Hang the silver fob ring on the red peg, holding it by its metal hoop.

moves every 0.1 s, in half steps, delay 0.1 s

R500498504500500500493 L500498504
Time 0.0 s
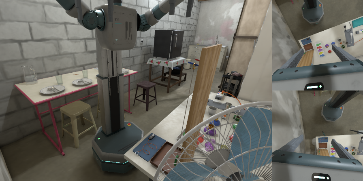C524 R457493418500600500578500563128e373418430 L556483444500600500578500563128e591430521

R497502503
R488506501500500500494
R471518496
R453532492500500500493
R431550487
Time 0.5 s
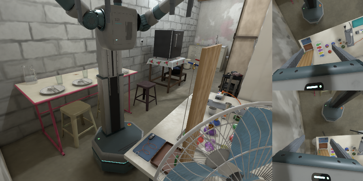C524 R455495418500600500578500563107e371420430 L556483445500600500578500563128e591430521

R416564482500500500494
R407578478
R403586477499500502493
R408592475499498502500e421658487
R418594472e432678485
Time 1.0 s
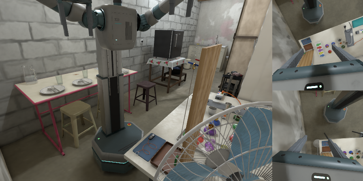C524 R436510413501600501578499563095e354441428 L556483444500600500578500563128e591430521

R429598473499492502493
R442602472497486501500
R456606472497478503494e493710490
R470614469498470504500e498652504
R480622467498462504493e492570518
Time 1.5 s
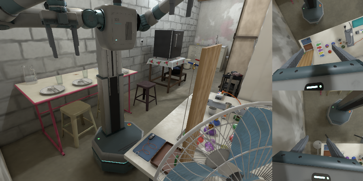C524 R423533406502600500571498570082e344489425 L556483444500600500578500563128e591430521

R499626467498456504500e488504512
R516620468497456501494e499428493
R527598473497460501500e522356470 Le498500495
R534578478497466501500e549326454
R537562481498472499500e571334448
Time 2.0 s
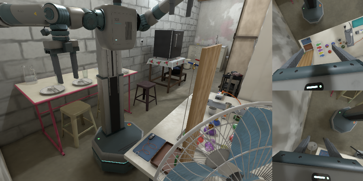C524 R425558399500600501547499588069e343488425 L556483445500600500578500563128e591430521

R543562482498472499493e595366439
R554566482499468497500e625384431
R565570481499464497493e648406423
R581574479499460497500e660442420
R595580479499456497494e662484421
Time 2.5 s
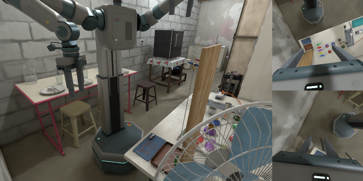C524 R437575394499600501523499597055e372455408 L556483445500600500578500563128e591429521

R606582479499454497500
R611582482499452497493
R606576484499456497500
R596568486499460497500
R587560491499464497500e647514476
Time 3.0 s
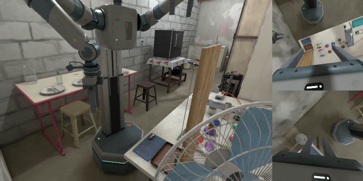C524 R456591389498600501493499600042e399458397 L556483444500600500578500563128e591429521

R578552493500466496500e683486492
R560536494497474497500e671470504
R536518494497486497497e606480508
R513504499498496499497
hold
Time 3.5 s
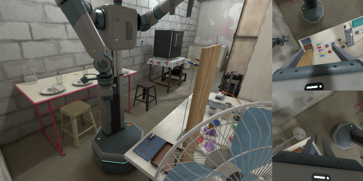C524 R469600387500600500474500597039e431456395 L557483445500600500578500563128e591429521

hold
hold
hold
hold
hold
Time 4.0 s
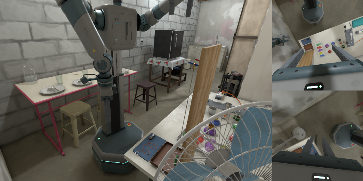C524 R469600387500600500474500597039e431456395 L556483444500600500578500563128e591429521

hold
hold
hold
hold
hold
R499496506
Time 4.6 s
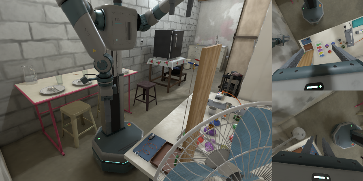C524 R469600387500600500474500597039e431456395 L556483445500600500578500563128e591429521

hold
hold
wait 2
L501500503
L501502503
L500504504
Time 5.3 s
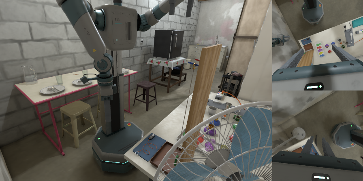C524 R469600388500600500474500597039e431456395 L556483444500600500578500563128e591429521

R501496503e494508499 L500508504e500514496
Re491508500 L500510504e500518496
Re490510502 L500514504e500524496
Re490510502 L500516504e500524496
Re490512502 L500520504e500526496
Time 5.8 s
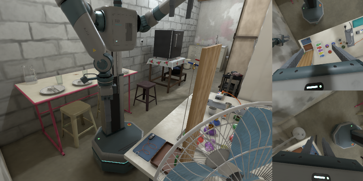C524 R469599387500600500474500597039e430456396 L556486444500600500578500563128e591431521

Re488512503 L500524504e500528496
Re487512505 L500526504e500532496
Re484514506 L500528504e500536496
Re482516505 L500530504e500538496
Re482516507 L500534504e500540496
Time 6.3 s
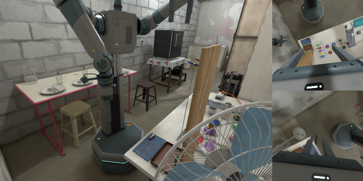C524 R469599387500600500474500597039e428458397 L556492445500600500578500563128e591437521

Re482518507 L500538504e500542496
R500496504e481518509 L501540503e500546496
Re478520510 L501542503e500548496
Re478522510 L501544503e498550495
Re478524510 L498546504e500552496
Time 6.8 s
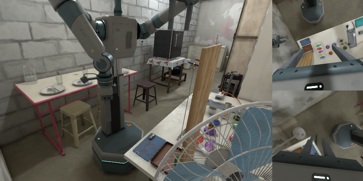C524 R469599388500600500474500597039e422461399 L556502444500600500578500563128e591448521

Re477524512 L498548504e500552496
Re477526512 L500550504e500554496
Re477528512 L500552504e500556496
Re477528512 L500552504e502556496
Re479528513 L500554504e502556496
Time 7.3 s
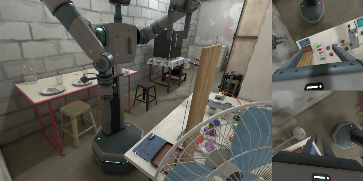C524 R469599388500600500474500597039e418465402 L556512445500600500578500563128e591456521

Re479528513 L500554504e502558496
Re481530513 L501556503e502560496
Re481530513 L501554503e502558496
Re481530513 L501550503e500556496
Re483532514 L500550504e500554496
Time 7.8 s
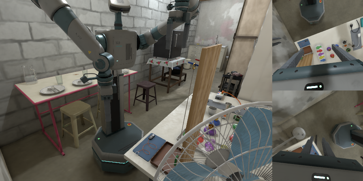C524 R469599388500600500474500597039e412470405 L556524445500600500578500563128e591468521

Re483532514 L500550504e500556496
Re483534514 L500552504e500556496
Re483534514 L501550503e500556496
Re485534515 L501550503e500554496
Re485534515 L499548502e500554496
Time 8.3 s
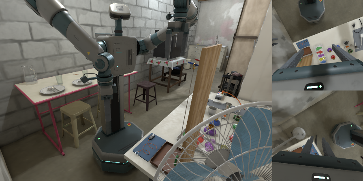C524 R469599388500600500474500597039e407476409 L556535445500600500578500563128e591479521

Re487534514 L498550504e500554496
Re487534514 L500548504e500554496
Re489534515 L500550504e502554496
Re489534515 L501548503e501554498
Re490536513 L501548503e499554497
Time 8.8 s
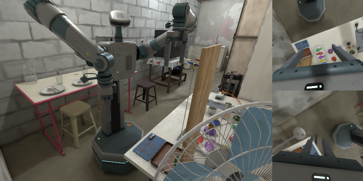C524 R469599388500600500474500597039e403483413 L556546445500600500578500563128e591490521

Re490536513 L501548503e499554497
Re492536514 L500548504e499554497
Re492536514 L500548504e499554497
Re492538514 L500546504e499554497
R501498503e493538515 L501544503e497552497
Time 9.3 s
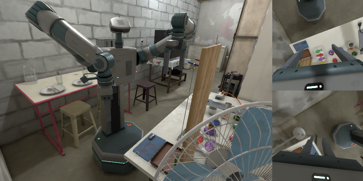C524 R469599388500600500474500597039e400490417 L556557445500600500578500563128e591501521

Re493538515 L499542502e497552497
Re496536514 L499540502e497550497
Re498532510 L498538504e499546497
Re499528508 L500536504e499540497
R500500504e499526506 L500532504e501536498
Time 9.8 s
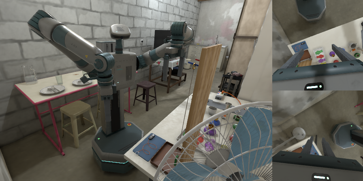C524 R469599388500600500474500597039e398498420 L556566444500600500578500563128e591512521

Re499524506 L500530504e501534498
Re502522505 L501526503e500532496
Re502520505 L501524503e500528496
Re503518503 L501520503e500526496
L498518504e501522498
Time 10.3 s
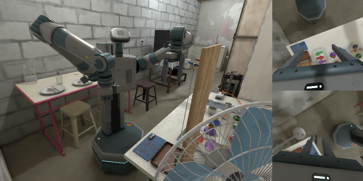C524 R469599388500600500474500597039e396503422 L556573445500600500578500563128e591518521

L498514504e501518498
L499512502e500516496
L501508503
L501506503
hold
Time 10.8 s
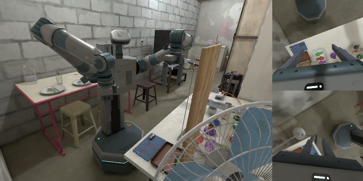C524 R469599388500600500474500597039e396505423 L556575445500600500578500563128e591522521

hold
hold
R509504500500496500500
R521510498500492500500e514520478
R542520495500484500500e525540459
R561530490500478500500e538560440
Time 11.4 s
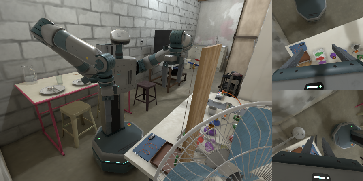C524 R470600387500600500472500596039e397506422 L556576445500600500578500563128e591522521

R583546485500468500500e555576426
R599558480498462499500e573586421
R606570479498458499500e590580431
R607576480499456497500
R601586484499454497500
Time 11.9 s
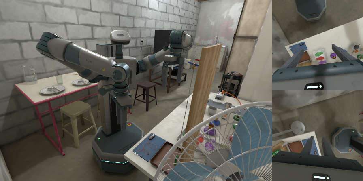C524 R488610384499600500451499587039e409521408 L556576444500600500578500563128e591522521

R590592485499456497500
R564592489498460499500
R540586494499466497500
R518566499499476497500
R506544501499484497500
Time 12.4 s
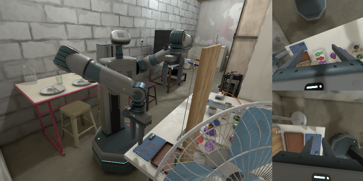C524 R505630380499600500426499568039e428533401 L556576445500600500578500563128e591522521

R501520503
hold
R499500502
hold
hold
hold
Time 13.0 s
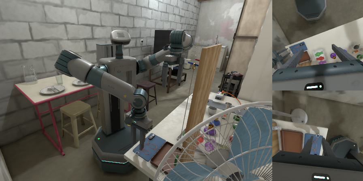C524 R506636380500600500422500562039e429536400 L556576445500600500578500563128e591522521

R501508503500500500493
R499518502
R500538500
R498550499
R498550499
R498540499
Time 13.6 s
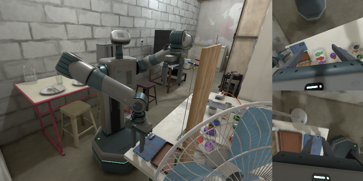C524 R506642380500600500422500562039e430539398 L556576445500600500578500563128e591522521

R499528502
R499518502
R500510504
hold
hold
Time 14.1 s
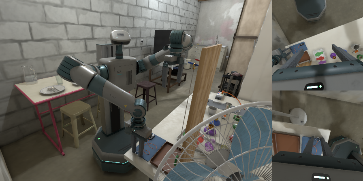C524 R505648379500600500422500562032e431541397 L556576445500600500578500563128e591522521

hold
R499502502500500500496
R499502502500500500492
R499500502
hold
R499500502500500500496
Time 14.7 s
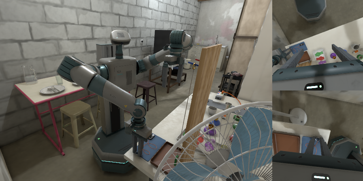C524 R505648379500600500422500562023e431542397 L556576445500600500578500563128e591522521

hold
R499500502500500500496
hold
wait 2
R499490502496496498506
R499478502494492495500
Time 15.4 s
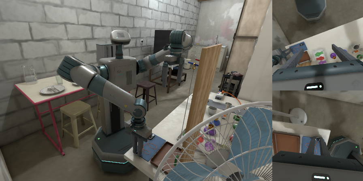C524 R505648379500600500422500562019e431542397 L556576445500600500578500563128e591522521

R500452504486486492500
R503428508482480487500
R508406512477474483500
R512394518473472482500
R519384526471470481500
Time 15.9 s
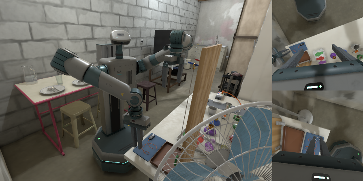C524 R506635380509599488415514550019e424534400 L556576445500600500578500563128e591522521

R524378535472468479500
R528374541474468480500
R529370543474468480500e449454532
R529368543471468481500e450458533
R529366543471468481500
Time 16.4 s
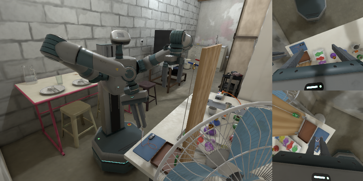C524 R512606389531591471410538521019e410519409 L556576445500600500578500563128e591522521

R529366543471468481500
R530364542471470481500
R533364539469470482500
R537364536469470482500e474472530
R542362534466470483500e483472528
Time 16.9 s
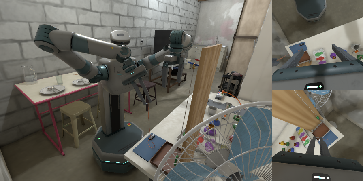C524 R519577397551577462415551490019e401510417 L556576445500600500578500563128e591522521

R546364529465472485500e492472527
R549368524462476487500e503468528
R550370516459478488500e510470526
R549378502457480488500
R545386487457480489500
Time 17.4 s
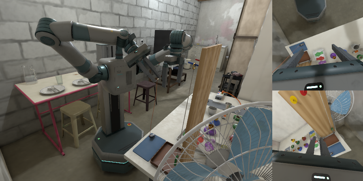C524 R528551401564562454423552463019e400505423 L556576445500600500578500563128e591522521

R539398467456482491500
R531408450456486491500
R527424433455488493500e507510485
R526436422453490492500e508518477
R527448414452492494500e514526469
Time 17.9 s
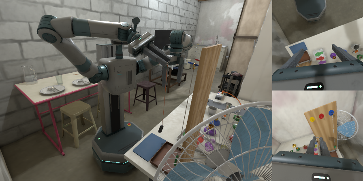C524 R537530389574539445433538437019e402503424 L556576445500600500578500563128e591522521

R529454410452494494500
R531462415457494494500
R530468423460496496500
R524476441469498495500
R518484460477498497500
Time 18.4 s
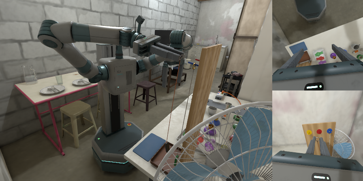C524 R543523372577520439436520426019e405507419 L556576445500600500578500563128e591522521

R511490481
R505494494494500499500
hold
hold
hold
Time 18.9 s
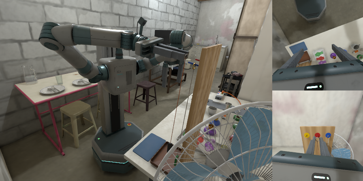C524 R545521368577514438437515424019e407509417 L556576445500600500578500563128e591522521

hold
R498498504
hold
hold
hold
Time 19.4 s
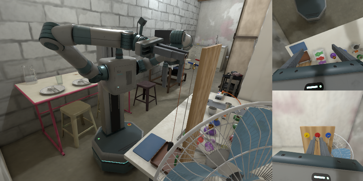C524 R544521368577515438437515424019e407509417 L556576445500600500578500563128e591522521

hold
hold
hold
hold
hold
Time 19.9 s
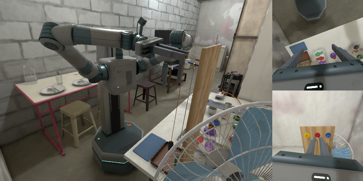C524 R544521368577515438437515424019e407509417 L556576445500600500578500563128e591522521

hold
hold
hold
hold
hold
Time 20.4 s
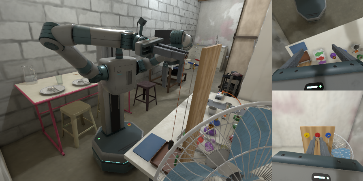C524 R544521368577515438437515424019e407509417 L556576445500600500578500563128e591522521

hold
hold
hold
hold
hold
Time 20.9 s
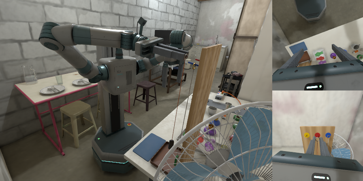C524 R544521368577515438437515424019e407509417 L556576445500600500578500563128e591522521

hold
hold
hold
hold
hold
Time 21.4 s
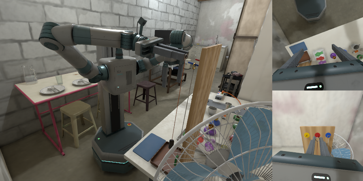C524 R544521368577515438437515424019e407509417 L556576445500600500578500563128e591522521

hold
hold
hold
hold
hold
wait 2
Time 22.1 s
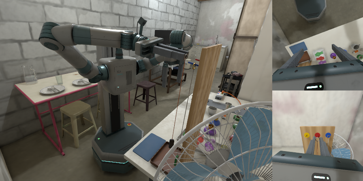C524 R544521368577515438437515424019e407509417 L556576445500600500578500563128e591522521

hold
hold
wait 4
R504498500e509510491
R511500496e514510489
R517502490
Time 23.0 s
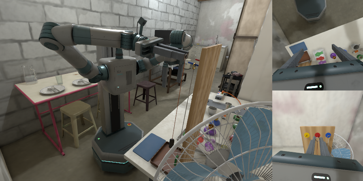C524 R545521368577515438437515424019e407510417 L556576445500600500578500563128e591522521

R523502488
R524502486
R524502486
R524504485
R525504483
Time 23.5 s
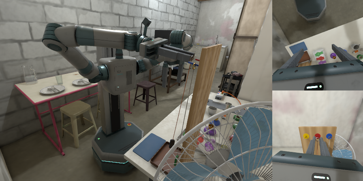C524 R549522365577515438437515424019e412510415 L556576445500600500578500563128e591522521

R525504483
R523506484
R518506488
R512506492
hold
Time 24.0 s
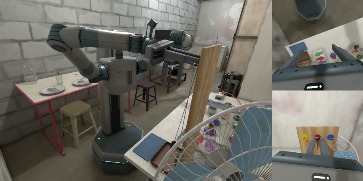C524 R554524361577515438437515424019e417511414 L556576445500600500578500563128e591522521

R502500501
hold
hold
hold
hold
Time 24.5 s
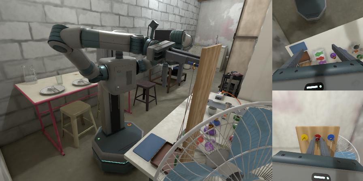C524 R555525360577515438437515424019e418512414 L556576445500600500578500563128e591522521

hold
hold
hold
R501498503500500500521
hold
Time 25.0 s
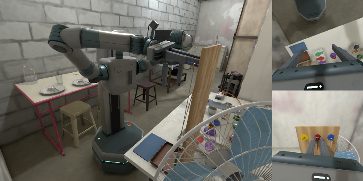C524 R555525360577515438437515424019e418512414 L556576445500600500578500563128e591522521

hold
hold
R498496505
R491496511
R480494520e482506496
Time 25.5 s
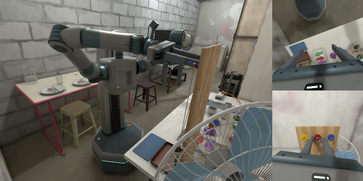C524 R555525360577515438437515424040e418512414 L556576445500600500578500563128e591522521

R461490533
R444484547
R424480563
R413480573e417494520
R416480570
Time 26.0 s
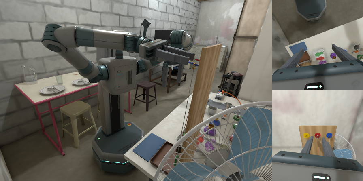C524 R546523367577514438437515424040e409511415 L556576445500600500578500563128e591522521

R427484560
R449490545
R466492531
R484496517
hold
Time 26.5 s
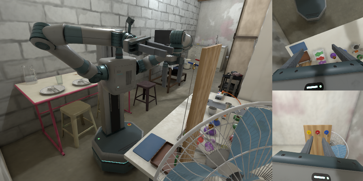C524 R532520379577514438437515424040e395510420 L556576445500600500578500563128e591522521

hold
hold
hold
hold
hold
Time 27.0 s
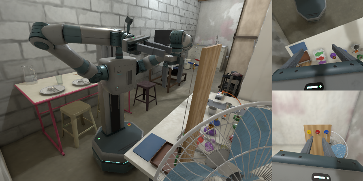C524 R531520379577515438437515424040e394510420 L556576445500600500578500563128e591522521

hold
hold
hold
hold
hold
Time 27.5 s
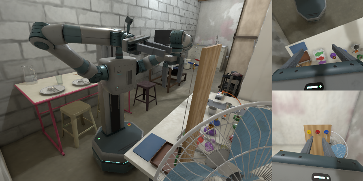C524 R531520379577515438437515424040e394510420 L556576445500600500578500563128e591522521

hold
hold
hold
hold
hold
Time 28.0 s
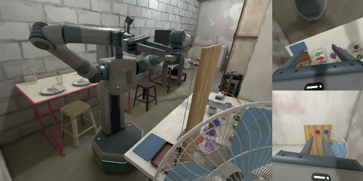C524 R531520379577515438437515424040e394510420 L556576445500600500578500563128e591522521

hold
hold
hold
hold
hold
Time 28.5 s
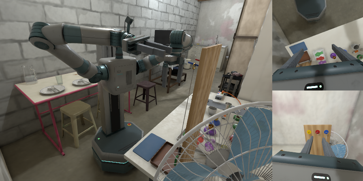C524 R531520379577515438437515424040e394510420 L556576445500600500578500563128e591522521

done
